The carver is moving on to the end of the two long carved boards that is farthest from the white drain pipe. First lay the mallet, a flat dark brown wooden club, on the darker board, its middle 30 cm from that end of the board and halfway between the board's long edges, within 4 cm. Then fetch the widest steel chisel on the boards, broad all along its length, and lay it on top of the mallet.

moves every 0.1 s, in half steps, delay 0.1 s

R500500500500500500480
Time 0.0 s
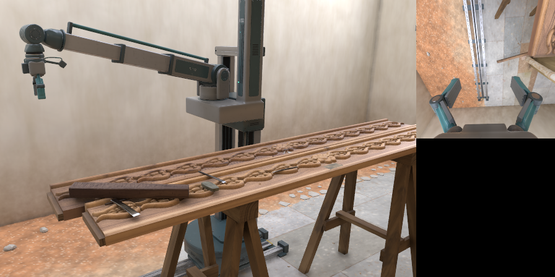C516 R342556580500600500552500415096e361505596

R512504489500502500500
R531510474500506500500
R559520454500510500500
R582526434500514500500
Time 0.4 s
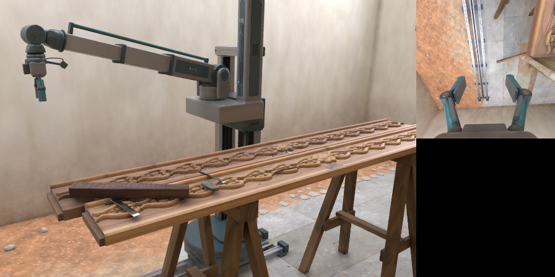C516 R346558576500600500550500413076e364506593

R599532421500516500500
R607532415500518500500
R610534414500518500500
R610534414500518500500
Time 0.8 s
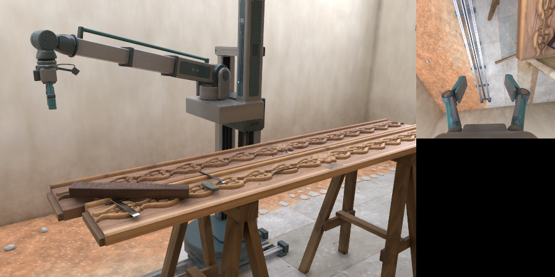C516 R363563563500600500541500409076e379511581

R608536413500518500500
R608536413500518500500
R608534413498518499500
R610532414498518499500
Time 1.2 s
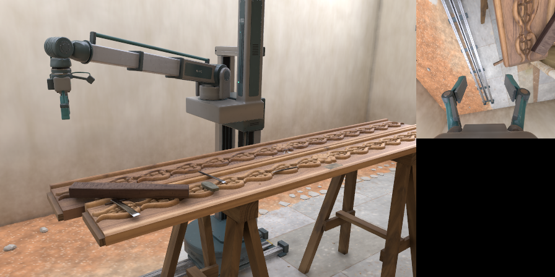C516 R381569548499600500532501405076e395516568

R610534414498518499500
R610534414500518500500
R608536413501518498500
R608534413501518498500
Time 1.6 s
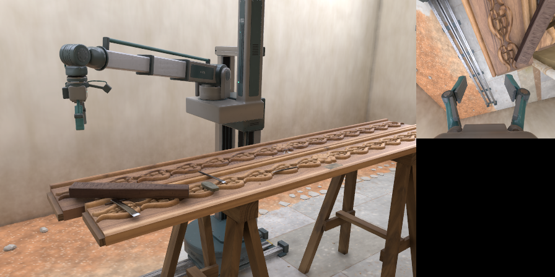C516 R399575534500600500522500402076e411521555

R608536413500518500500
R610536414500518500500
R608540413498518499500
R607544415498518499500
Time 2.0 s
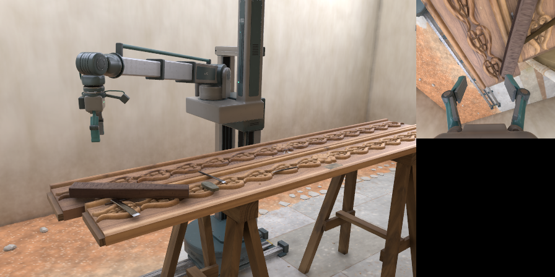C516 R416581519500600500511500401076e426526542

R602552417498518499500
R597558422500518500500
R582564434500516500500
R565562449500512500500
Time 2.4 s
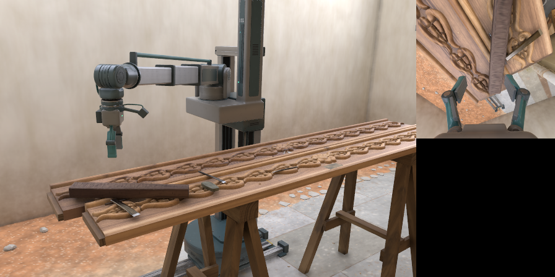C516 R432590506500600500501500400076e440535529

R545554466
R528542480
R514524488
R506512496
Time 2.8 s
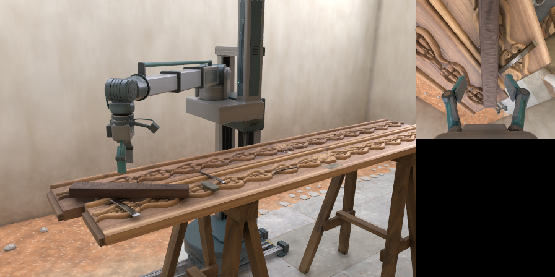C516 R438597501500600500498500400076e446541525

hold
hold
hold
R501502498
R502518494
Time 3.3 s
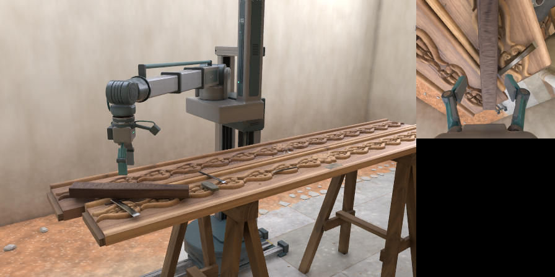C516 R438598501500600500498500400076e446542525

R504538489
R504562489
R503574490
R504566495
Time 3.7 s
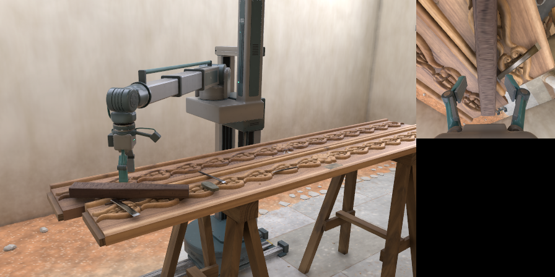C516 R439606499500600500498500400076e446549523

R503552499
R502532501
R500520500
hold
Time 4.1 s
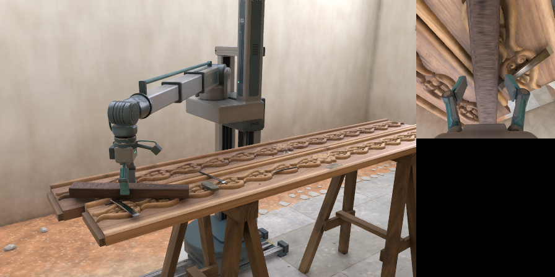C516 R439613499500600500498500400076e446555523

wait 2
R500500500500500500460
R500500500500500500460
R500500500500500500460
hold
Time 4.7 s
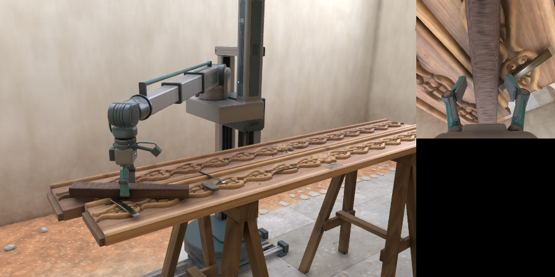C516 R439614499500600500498500400074e446556523

R500500500500500500460
R500500500500500500460
R500500500500500500460
R500500500500500500490
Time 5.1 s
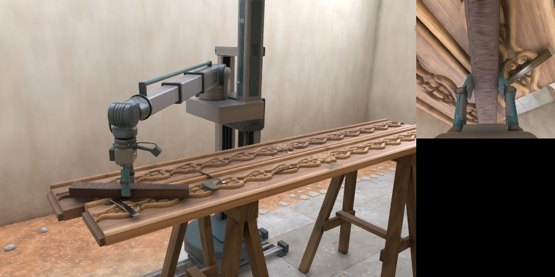C516 R439614499500600500498500400046e446556523

R500500500500500500490
R500500500500500500490
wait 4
R500476500
R504448506
R523418520
R547404543
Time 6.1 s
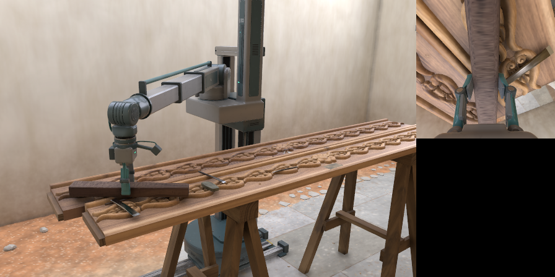C516 R439610499500600500498500400046e447551524

R575426566
R597456584
R608482596
R611494599
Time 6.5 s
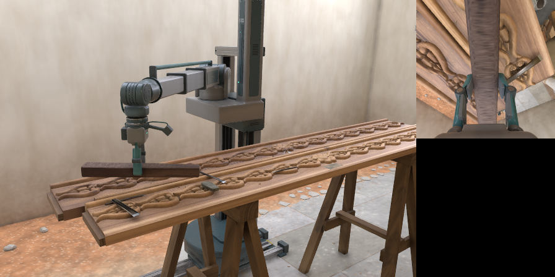C516 R452599509500600500498500400046e460543536

R611498599
R611498599
R613498598
R613496600
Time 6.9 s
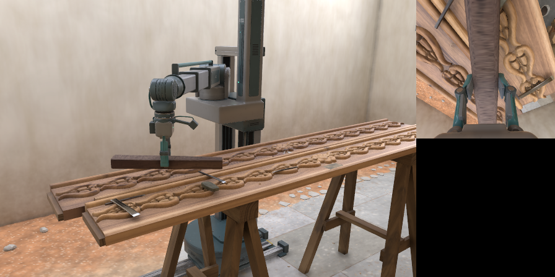C516 R470599526499600500498500400046e477543552

R613496600
R611496599
R611498599
R612498597
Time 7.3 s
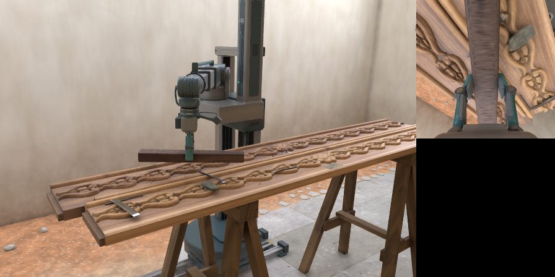C516 R489599542499600500498500400046e494543569

R613498598
R611496599
R611496599
R611496599
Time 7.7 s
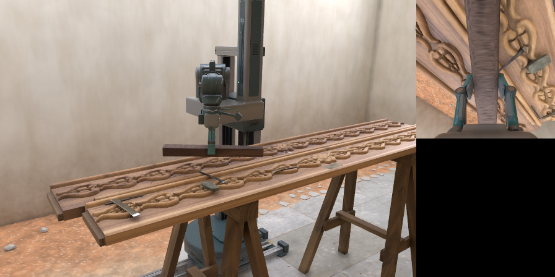C516 R508599557499600500498500400046e510543585

R610498596
R606498593
R593498583
R578496569
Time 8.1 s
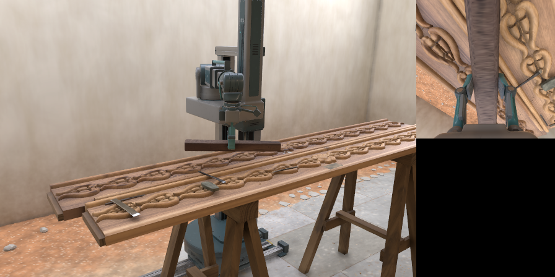C516 R526599573499600500498500400046e525543599

R555496549
R536496533
R518498516
R508498507
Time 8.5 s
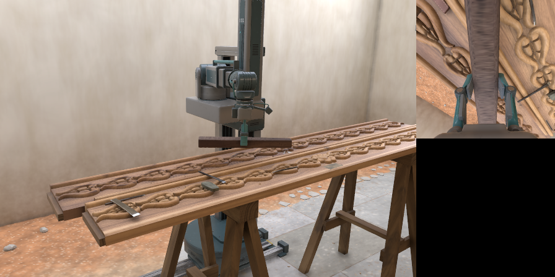C516 R535599581500600500498500400046e531543606

hold
hold
hold
B500500502
B501500508
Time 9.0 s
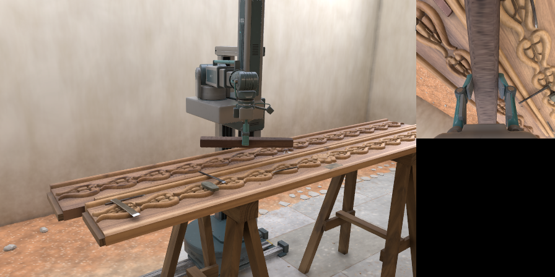C516 R536599581500600500498500400046e531543606

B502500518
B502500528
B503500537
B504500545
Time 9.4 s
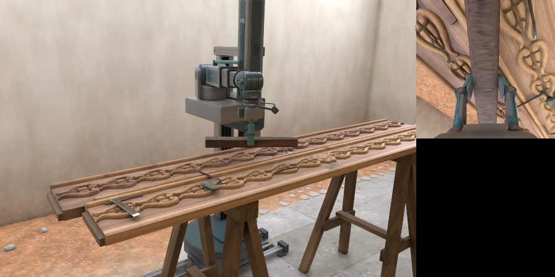C516 R545599582500600500504500400046e540543607

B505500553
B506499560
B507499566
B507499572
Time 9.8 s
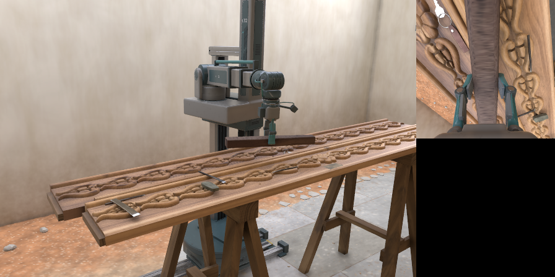C516 R567599588500600500520500402042e560543611

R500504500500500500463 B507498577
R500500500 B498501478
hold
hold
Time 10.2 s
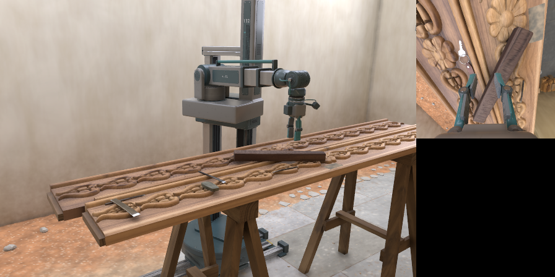C516 R575598591499600499526500403033e561543612

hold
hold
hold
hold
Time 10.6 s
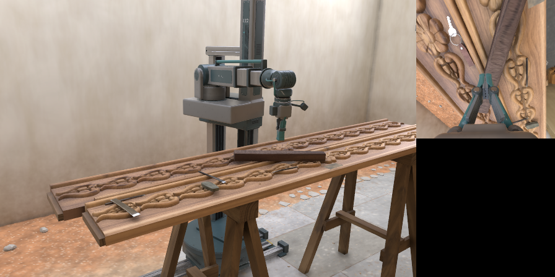C516 R573598590500600500524500403000e562543612

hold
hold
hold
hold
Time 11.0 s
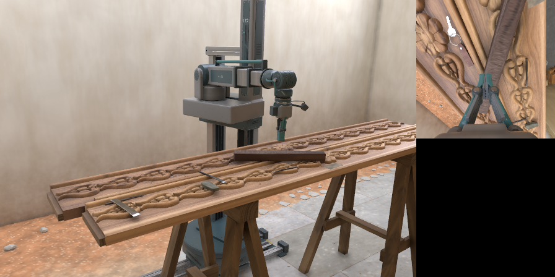C516 R573598590500600500524500403000e562543612

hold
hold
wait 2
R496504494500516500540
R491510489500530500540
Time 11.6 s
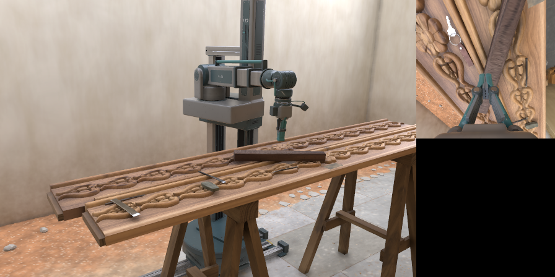C516 R573598590500600500524500403000e562543612

R487516483500542500540
R485518481501540498540
R485516481501530498540
R485516481500516500540
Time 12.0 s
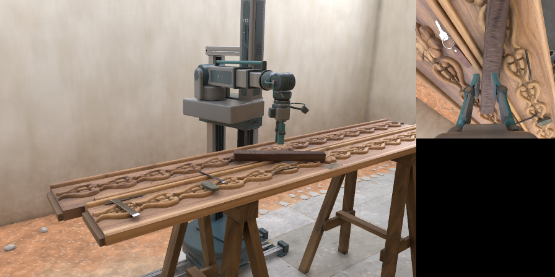C516 R571601587500600500503500400036e560545609

R490510486500506500533
hold
hold
hold
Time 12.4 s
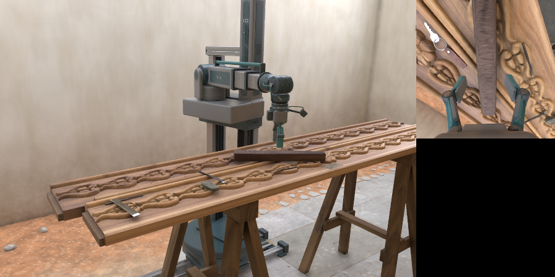C516 R569602585500600500498500400076e558546607

R501524498
R503546497500498500500
R503560497
R503556499
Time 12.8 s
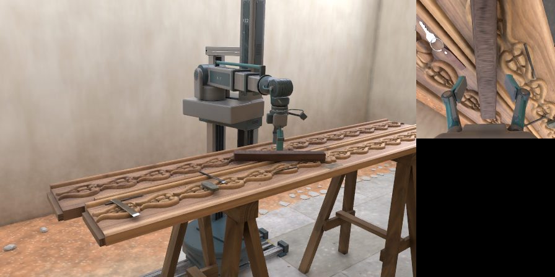C516 R569608584500600500499500400076e559551607

R500542500
R500526500
hold
hold
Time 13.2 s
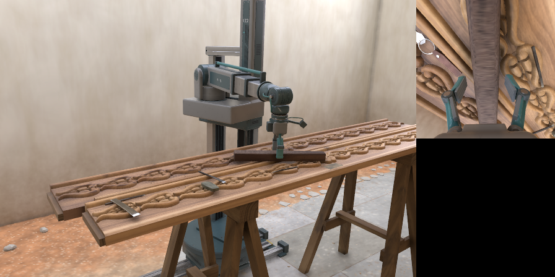C516 R569614584500600500499500400076e559555607

R500502500
R500500500500500500460
R500500500500500500460
R500500500500500500460
R500500500500500500460
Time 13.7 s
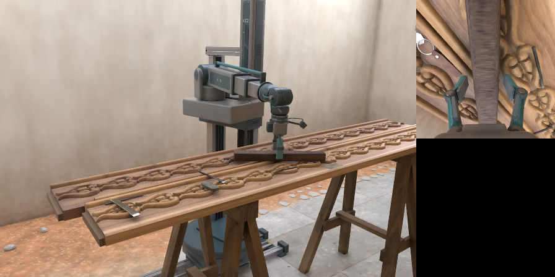C516 R569614584500600500499500400060e559556607

R500500500500500500460
R500500500500500500460
R500500500500500500490
R500500500500500500490
R500500500500500500490
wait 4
R500480500
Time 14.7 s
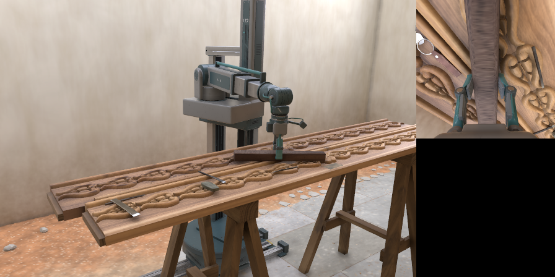C516 R569614584500600500499500400046e559556607

R501458503
R508430509
R517412518
R531424529
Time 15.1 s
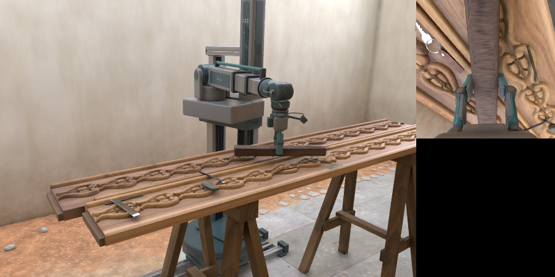C516 R570605585500600500499500400046e560548608

R538450533
R534476532
R526490523
R515494513
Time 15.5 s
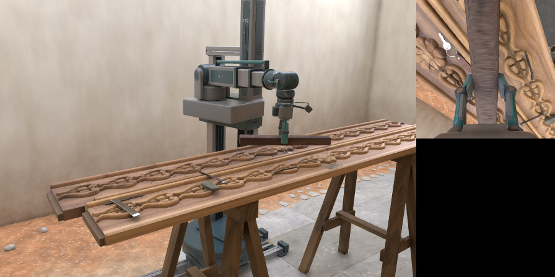C516 R576599590500600500499500400046e564543612

hold
hold
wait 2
B500500506
B501499516
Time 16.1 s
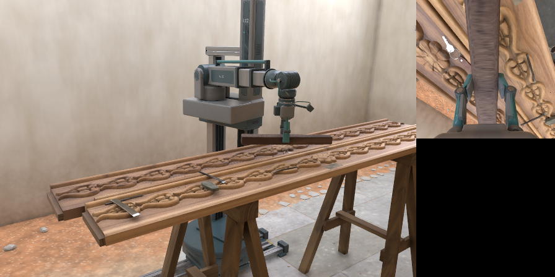C516 R577599591500600500499500400046e565543613

B502499528
B503500539
B504499549
B505498558
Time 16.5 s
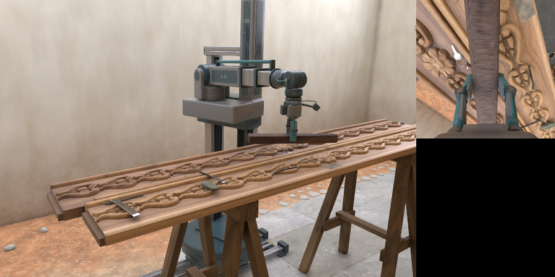C516 R589599597500600500509500400046e577543619

B506498565
B506498572
B506497577
B506496580
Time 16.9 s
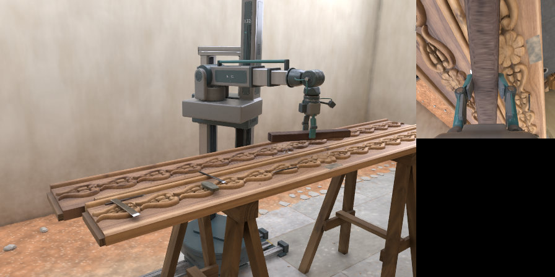C516 R612599613500600500528500404046e597543633

B506496581
B506496580
B505496578
B504496574
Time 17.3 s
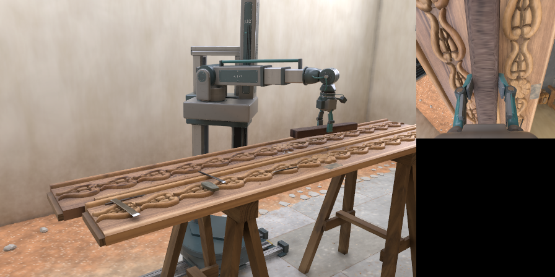C516 R635599638500600500550500413046e615543654

B504496569
B504496562
B503496553
B502497543
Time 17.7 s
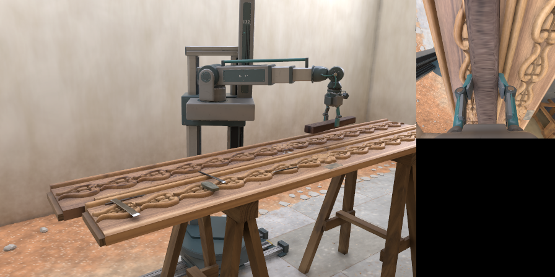C516 R648599663500600500566500425046e626543674

B501498533
B501499522
B501499510
hold
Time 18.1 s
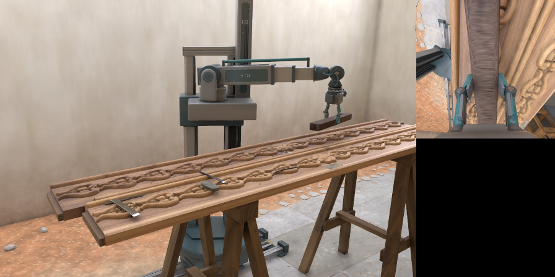C516 R653599676500600500572500431046e628543682

hold
hold
hold
R519498512500502500500
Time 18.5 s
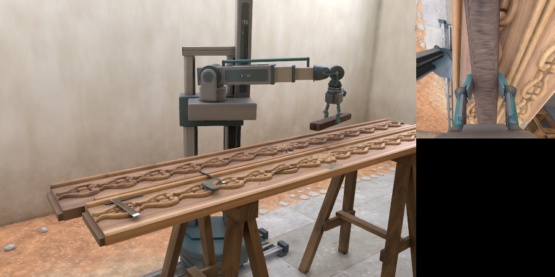C516 R652599675500600500572500431046e628543682

R541498528500504500500
R573498549500506500500
R595498562500508500500
R608498570500510500500
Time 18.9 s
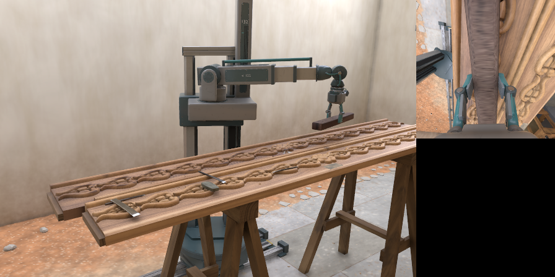C516 R660599680500600500570500429046e638543687

R613500574500512500500
R614500577500512500500
R614500577501510498500
R614498577501510498500
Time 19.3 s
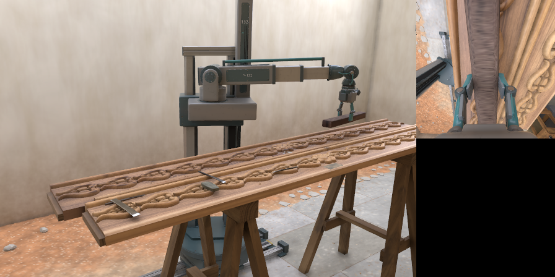C516 R678599692499600500565500424046e656543697

R614498577501510498500
R614498577500510500500
R614500577500512500500
R614500577500512500500
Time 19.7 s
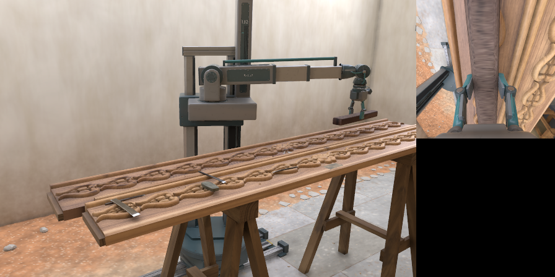C516 R697599704500600500561500421046e675543707

R615502575500512500500
R611510574500510500500
R604524569501508498500
R580548553
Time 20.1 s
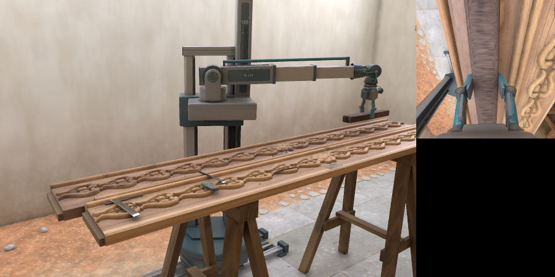C516 R716601717499600500555500417046e694545718

R552566536
R524564516
R508548507500500500500
R502528501
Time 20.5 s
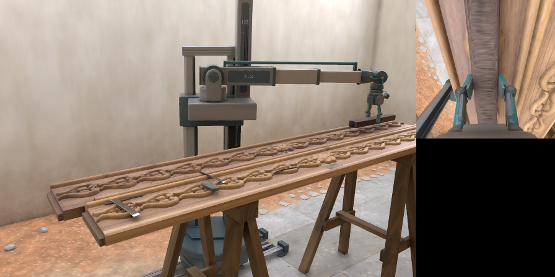C516 R725611722500600500554500416046e700554722

R500518500500500500524
hold
hold
hold
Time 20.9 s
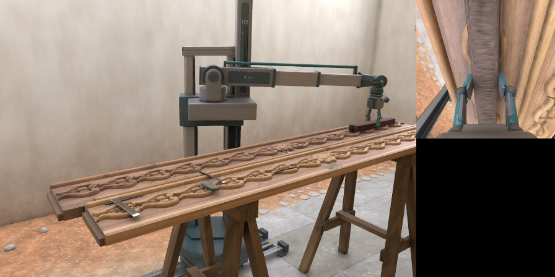C516 R725614722500600500554500416053e700556722

hold
hold
hold
hold
R500474500
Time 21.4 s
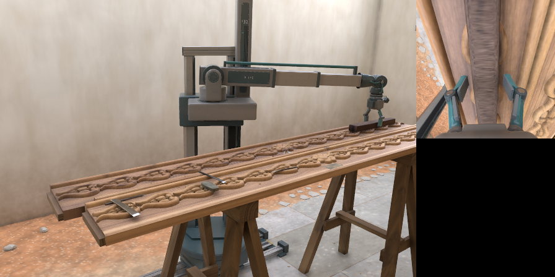C516 R725614722500600500554500416070e700556722

R497448497
R480420483500502500500
R460414466500504500500
R432434442500508500500
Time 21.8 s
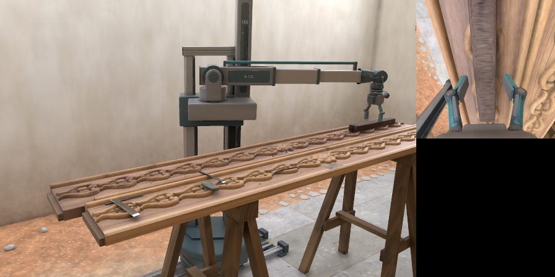C516 R723604720500600500553500415070e698547720

R411464423500510500474
R398488412500512500500
R394498407500512500500
R392500406500512500500
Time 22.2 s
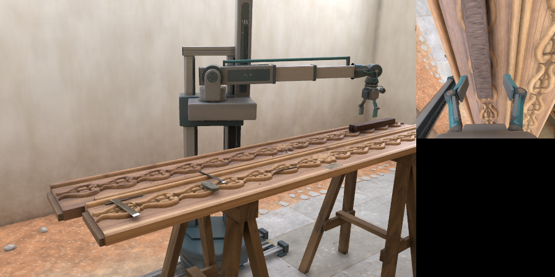C516 R707599707501600500548500412063e682543708

R392500404499512502500
R392500404499512502500
R394500407499512502500
R394500407500512500500
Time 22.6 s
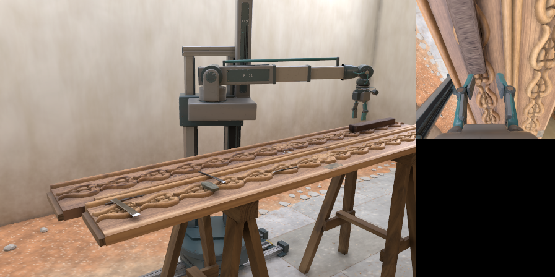C516 R689599692500600500542500409044e665543695

R392500406500512500500
R392500406500512500500
R392500406499512502500
R394500407497512501500
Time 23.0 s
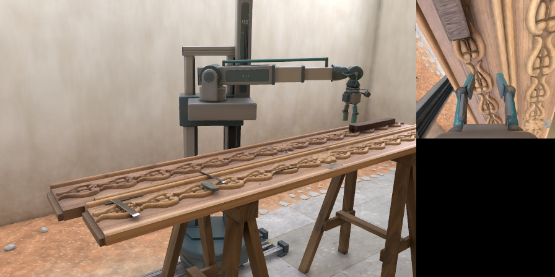C516 R671599676500600501536501407044e647543682

R394500407497512501500
R392500404498512499500
R392500404500512500500
R392500404500514500500
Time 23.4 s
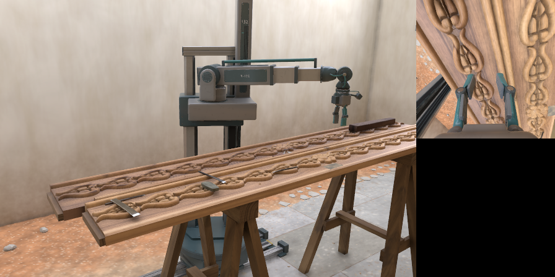C516 R653599661500600500529500404044e630544670

R395500409499512502500
R408500420499512502500
R426500436
R454500460500506500500
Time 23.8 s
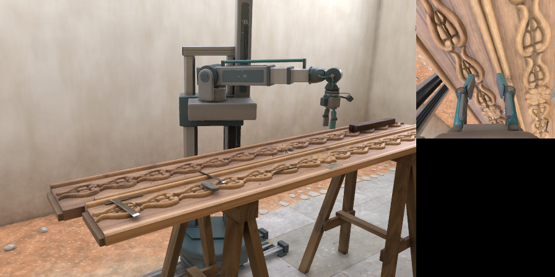C516 R638599647500600501523501403044e615544659

R477500480
hold
hold
hold
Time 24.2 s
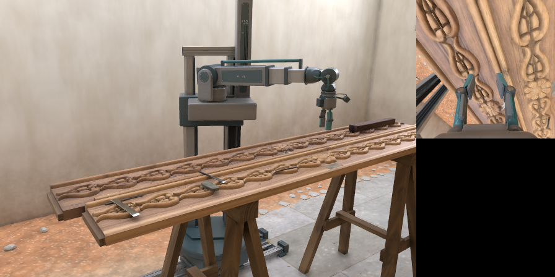C516 R635599645500600501521500402044e613544657

R480500483499502502500
R457500463499506502500
R428500437500512500500
R408500420500514500500
R395500409500516500500
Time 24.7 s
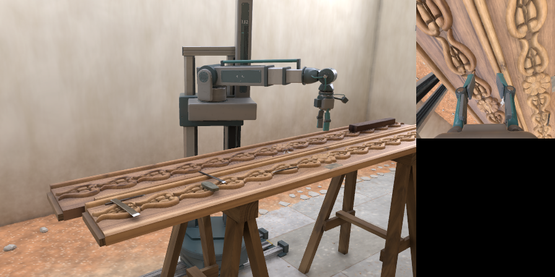C516 R627599638500600500517500402044e604544650

R392500406498516499500
R390500404498518499500
R390500404498518499500
R390500404499518502500
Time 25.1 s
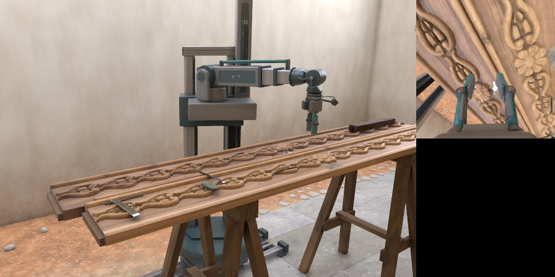C516 R609599623501600500508500400044e589544638

R390500404499518502500
R388500403499518502500
R388500403499518502500
R388500403499516502500
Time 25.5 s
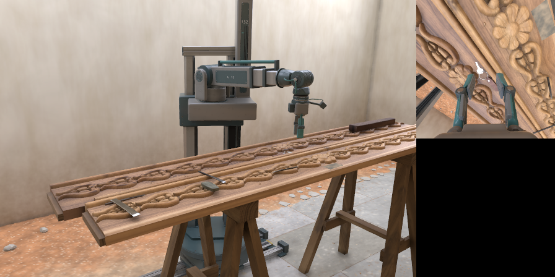C516 R591599607500600500498500400044e573544625

R390500404499516502500
R390500404499516502500
R390500404498518499500
R390500404498518499500
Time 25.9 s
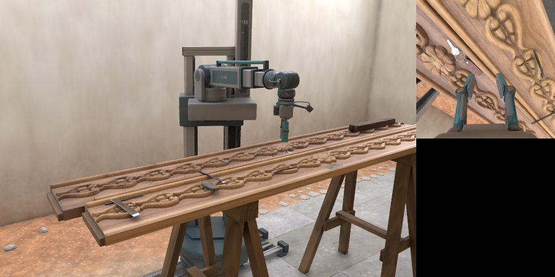C516 R573599592500600501488501401044e559544612

R390500404497518501500
R390500404499518502500
R390500404499516502500
R390500404499516502500
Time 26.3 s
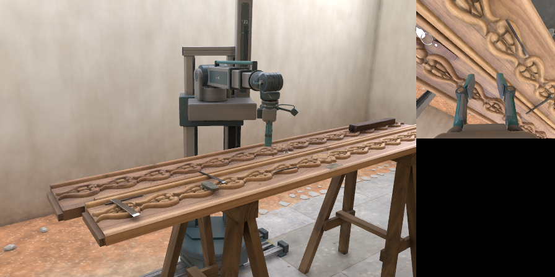C516 R554599576500600500478500402044e544544598

R390500404499516502500
R390500404499518502500
R390500404500518500500
R388500403500518500500
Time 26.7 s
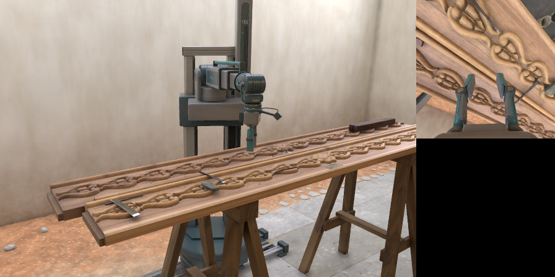C516 R536599560500600500469500405044e529543583

R388500403500518500500
R388500403499518502500
R390500404499516502500
R390500404499516502500
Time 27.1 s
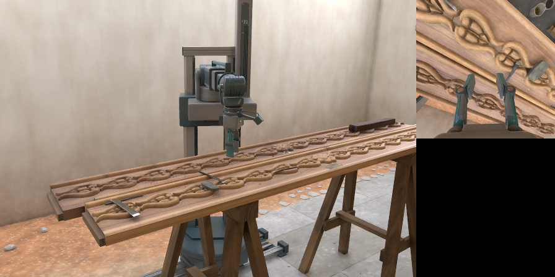C516 R517599544500600501459501409044e514543567

R390500404497516501500
R390500404497518501500
R390500404500518500500
R390500404500518500500
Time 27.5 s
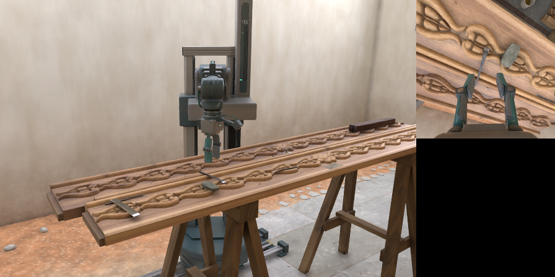C516 R499599529500600500451500413044e498543552

R388500403500518500500
R388500403499518502500
R390500404499518502500
R390500404499516502500
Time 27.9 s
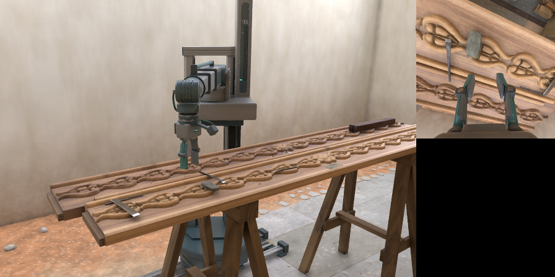C516 R481599513500600500442500419044e482543535

R390502404500516500500
R390504404500516500500
R390508404500518500500
R392514406497518501500
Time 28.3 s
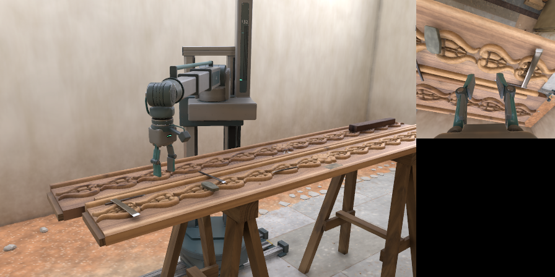C516 R462600497500600501435501424044e465544519

R399520411497516501500
R413528424499514502500
R431532440500510500500
R452530459
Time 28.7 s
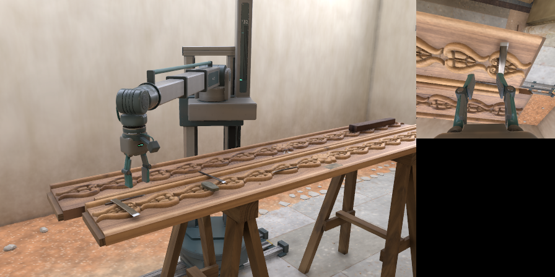C516 R446603483500600500428500431044e451547506

R470524476
R487516487
hold
hold
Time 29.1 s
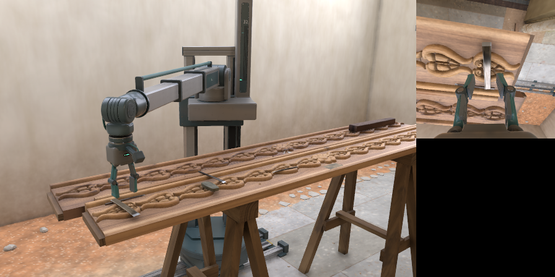C516 R441607479500600500427500432044e448550503

R500500500
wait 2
R499520497500502500500
R499538497500504500500
R499548497
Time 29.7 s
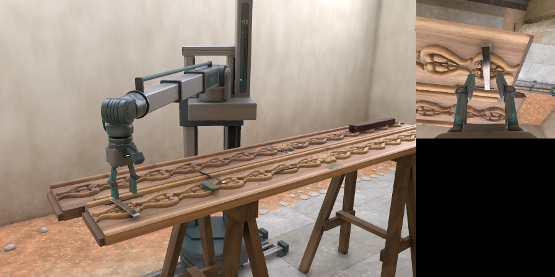C516 R441609479500600500426500432044e447552503

R499544497
R501532498
R500522500
hold
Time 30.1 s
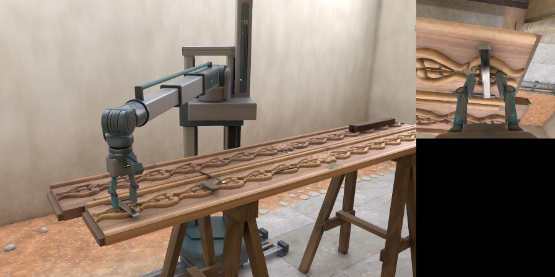C516 R441615478500600500426500433044e447558502

hold
R500500500
R500500500500500500460
R500500500500500500460
R500500500500500500460
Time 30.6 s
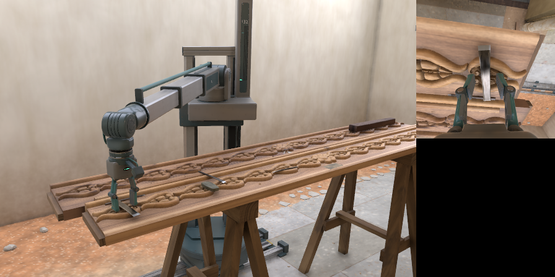C516 R441616478500600500426500433044e447558502

hold
R500500500500500500462
hold
hold
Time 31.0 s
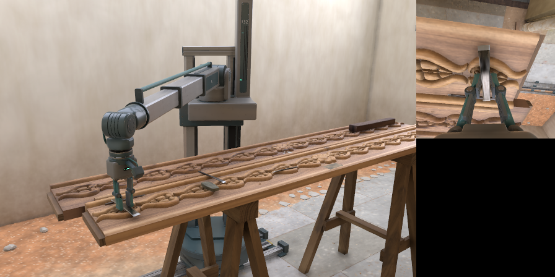C516 R441616478500600500426500433018e447558502

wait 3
R500478500
R502454501
R513422511500498500500
R529406526500494500500
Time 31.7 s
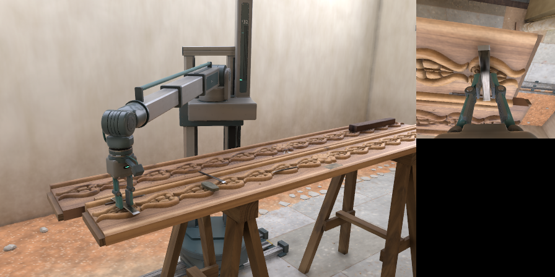C516 R441612478500600500426500433018e448553503

R556420548500490500500
R577446569500488500500
R593476583500486500500
R599490589500486500500
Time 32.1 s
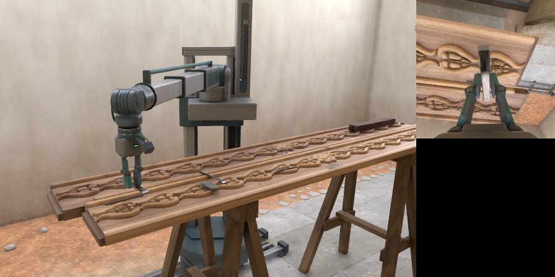C516 R450600486500600500429500429018e458544512

R603498590500486500500
R603500592500486500500
R603500592500486500500
R603500592502486501500
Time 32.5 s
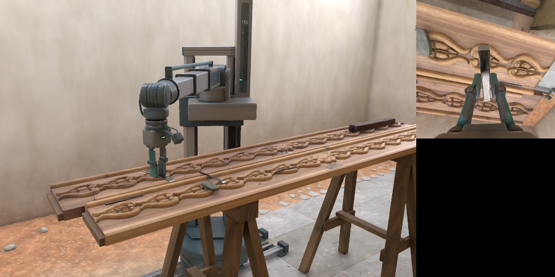C516 R467600501500600499435499424018e474543528

R603500590503486499500
R603500590503486499500
R603500590501484498500
R603498592500484500500
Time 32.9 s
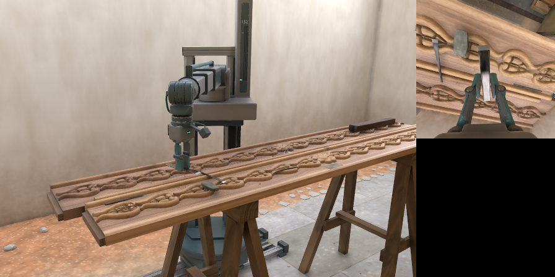C516 R484600516500600500442500419018e489544542

R603498590500484500500
R603500590500486500500
R601500589500486500500
R603500592501486498500
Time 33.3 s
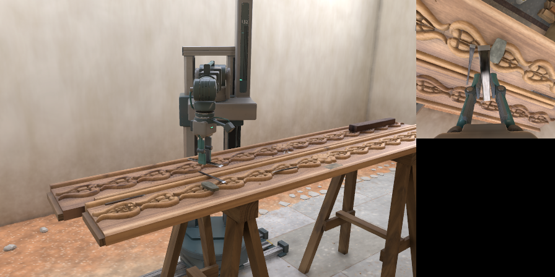C516 R502600530500600500449500414018e504544557

R603500592501486498500
R599500589501486498500
R587500576500488500500
R569498560500490500500
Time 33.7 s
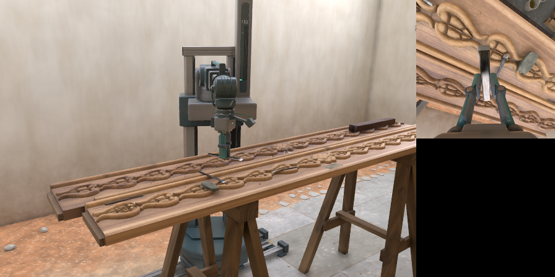C516 R519600545500600500456500410018e518544572

R543498537
R521500519
hold
hold
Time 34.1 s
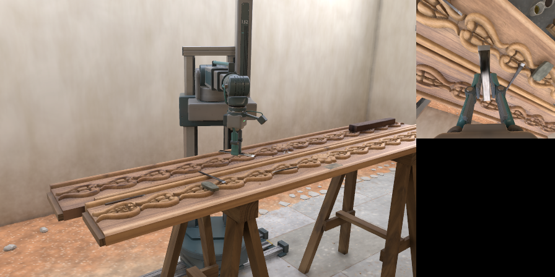C516 R526600551500600500459500409018e523544576

hold
R520498517500496500500
R543498537500494500500
R573498566500488500500
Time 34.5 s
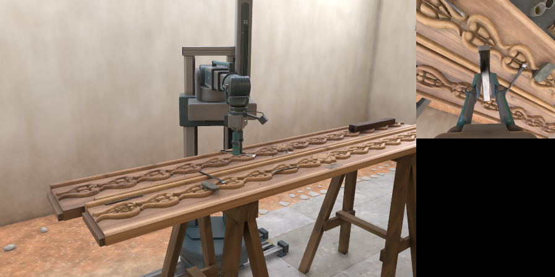C516 R528600553500600500461500408018e525544578

R595500583500486500500
R606500595500484500500
R612500597501484498500
R611500599501484498500
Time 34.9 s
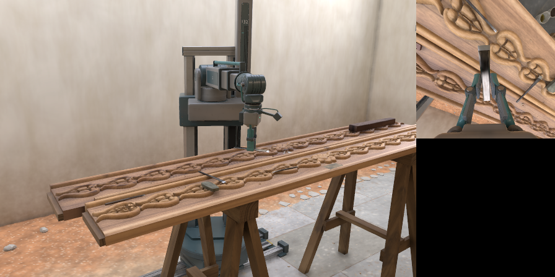C516 R545600568500600499468499405018e539544592

R611500599501484498500
R611500599502484501500
R613498600502484501500
R613498600500484500500
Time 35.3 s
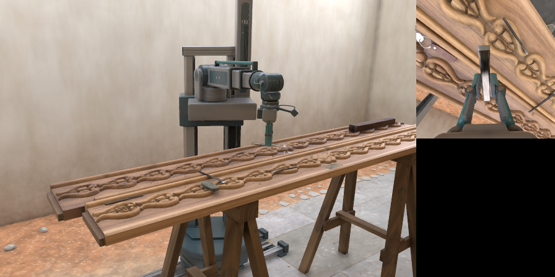C516 R564600584499600500477500403018e554544607

R613498600501484498500
R611500599501484498500
R611500599501484498500
R611500599501484498500
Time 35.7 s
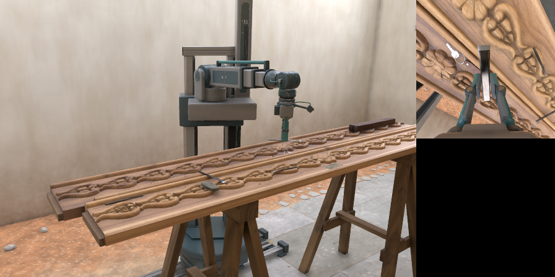C516 R582600600500600499486499401018e569544621

R613500600501484498500
R613498598503482499500
R613500598502482501500
R613500598502484501500
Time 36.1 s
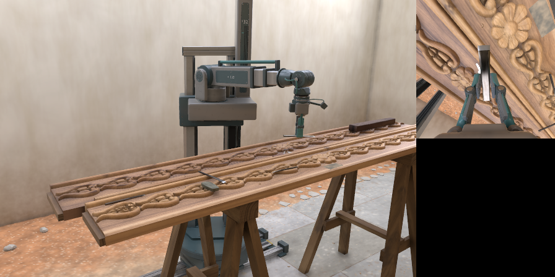C516 R601600616500600500496500400018e584544634

R611500599501484498500
R611498599501484498500
R611498599501484498500
R613498600501484498500
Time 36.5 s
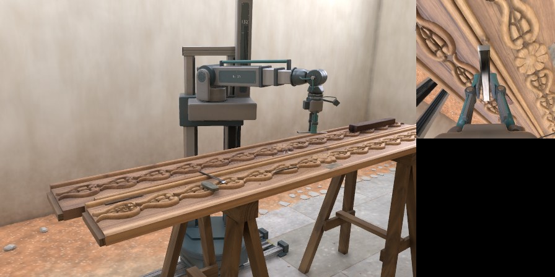C516 R620599632500600500505500400018e600544647

R613500600502484501500
R613500600502484501500
R613500598502484501500
R613500598501484498500
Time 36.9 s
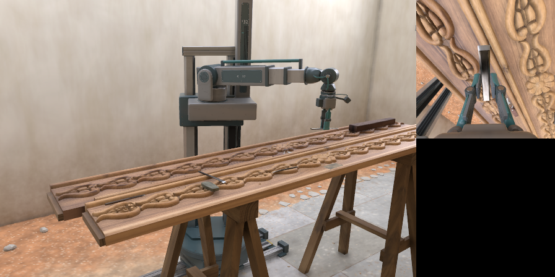C516 R639600648499600500514500401018e617544659

R612500597501482498500
R611500599501482498500
R611500599501484498500
R613500600500484500500
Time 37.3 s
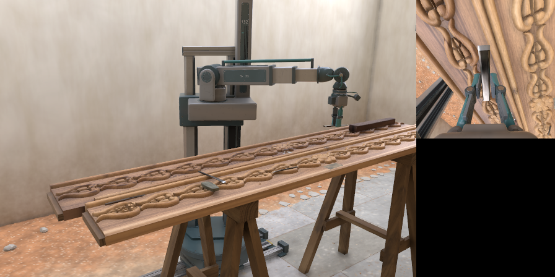C516 R657600664500600500524500403018e634544672

R613500600500484500500
R613498600502484501500
R611498599503484499500
R612498597503484499500
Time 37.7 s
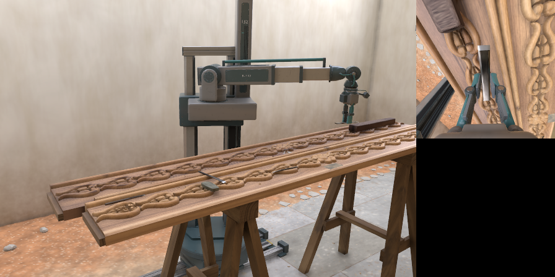C516 R676599680499600500533500406018e652543685

R611500599501484498500
R613500600500484500500
R613500600500484500500
R613500600500482500500
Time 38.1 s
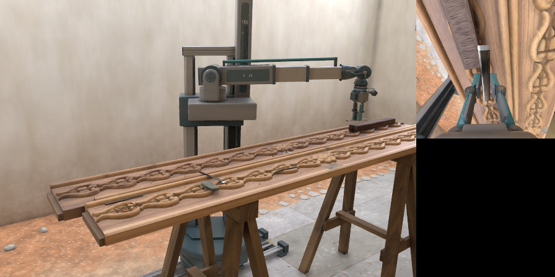C516 R695599696500600500541500409018e670543699

R612502597501482498500
R610504596501484498500
R606506593501486498500
R593510583500488500500
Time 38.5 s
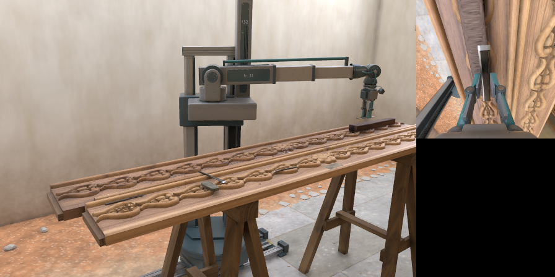C516 R713600712500600500550500413018e688544713

R577512569500490500500
R554512549
R536510531
R518506516
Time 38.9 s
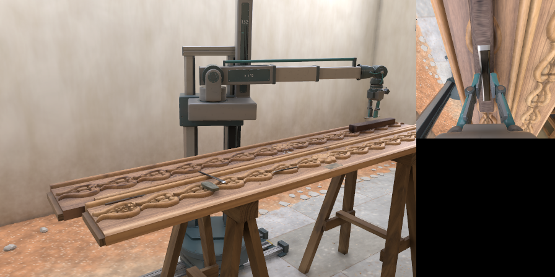C516 R724602721500600500554500416018e699546721

hold
hold
hold
R500510500
R500522500
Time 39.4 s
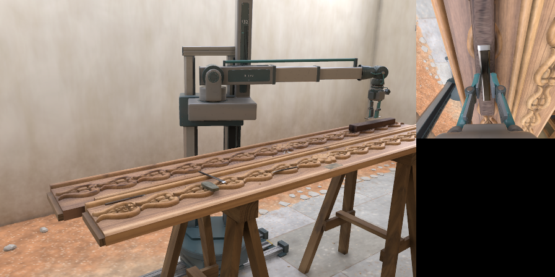C516 R725603722500600500554500416018e700546722

R500528500
R500526500
R500520500
R500514500500498500522
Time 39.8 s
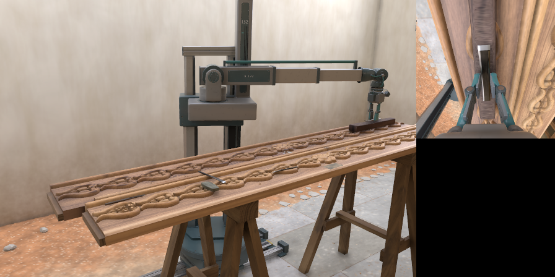C516 R725607722500600500554500416018e700550722

hold
hold
hold
hold
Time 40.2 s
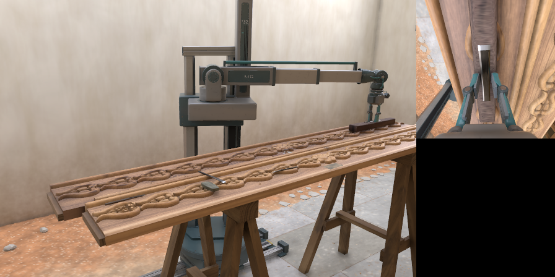C516 R725608722500600500554500416036e700551722

hold
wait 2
R500480500500502500540
R500458500500500500540
R500426500500500500540
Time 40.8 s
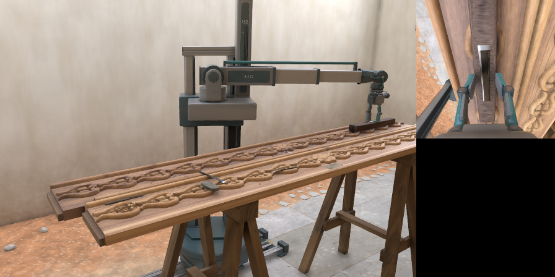C516 R725607722500600500554500416040e700549722

R500404500500500500540
R500388500500500500540
R500386500500500500533
R500398500
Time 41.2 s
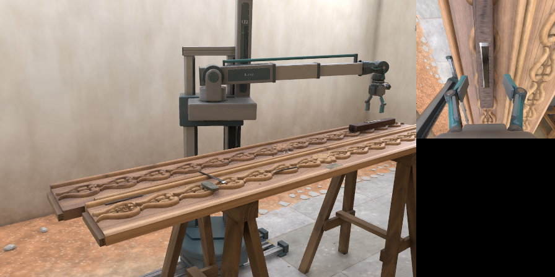C516 R725591722500600500554500416083e700534722

R500420500
R500450500
hold
hold
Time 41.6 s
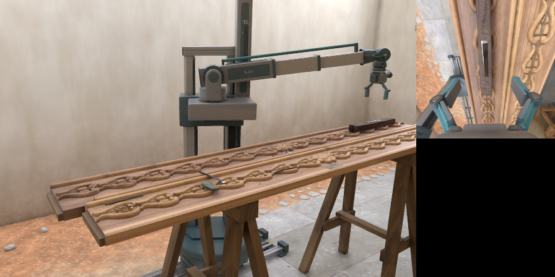C516 R725578722500600500554500416096e700524722

hold
hold
hold
hold
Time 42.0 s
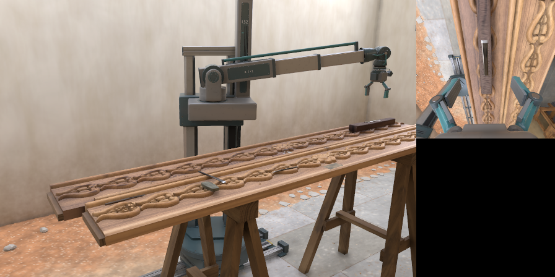C516 R725578722500600500554500416096e700524722

hold
hold
hold
hold
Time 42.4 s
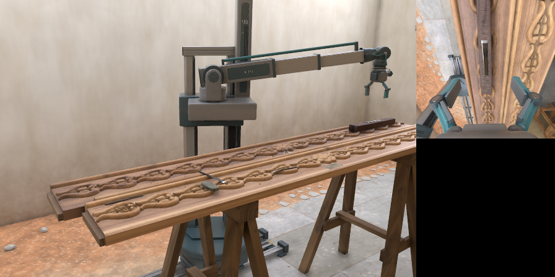C516 R725578722500600500554500416096e700524722

done
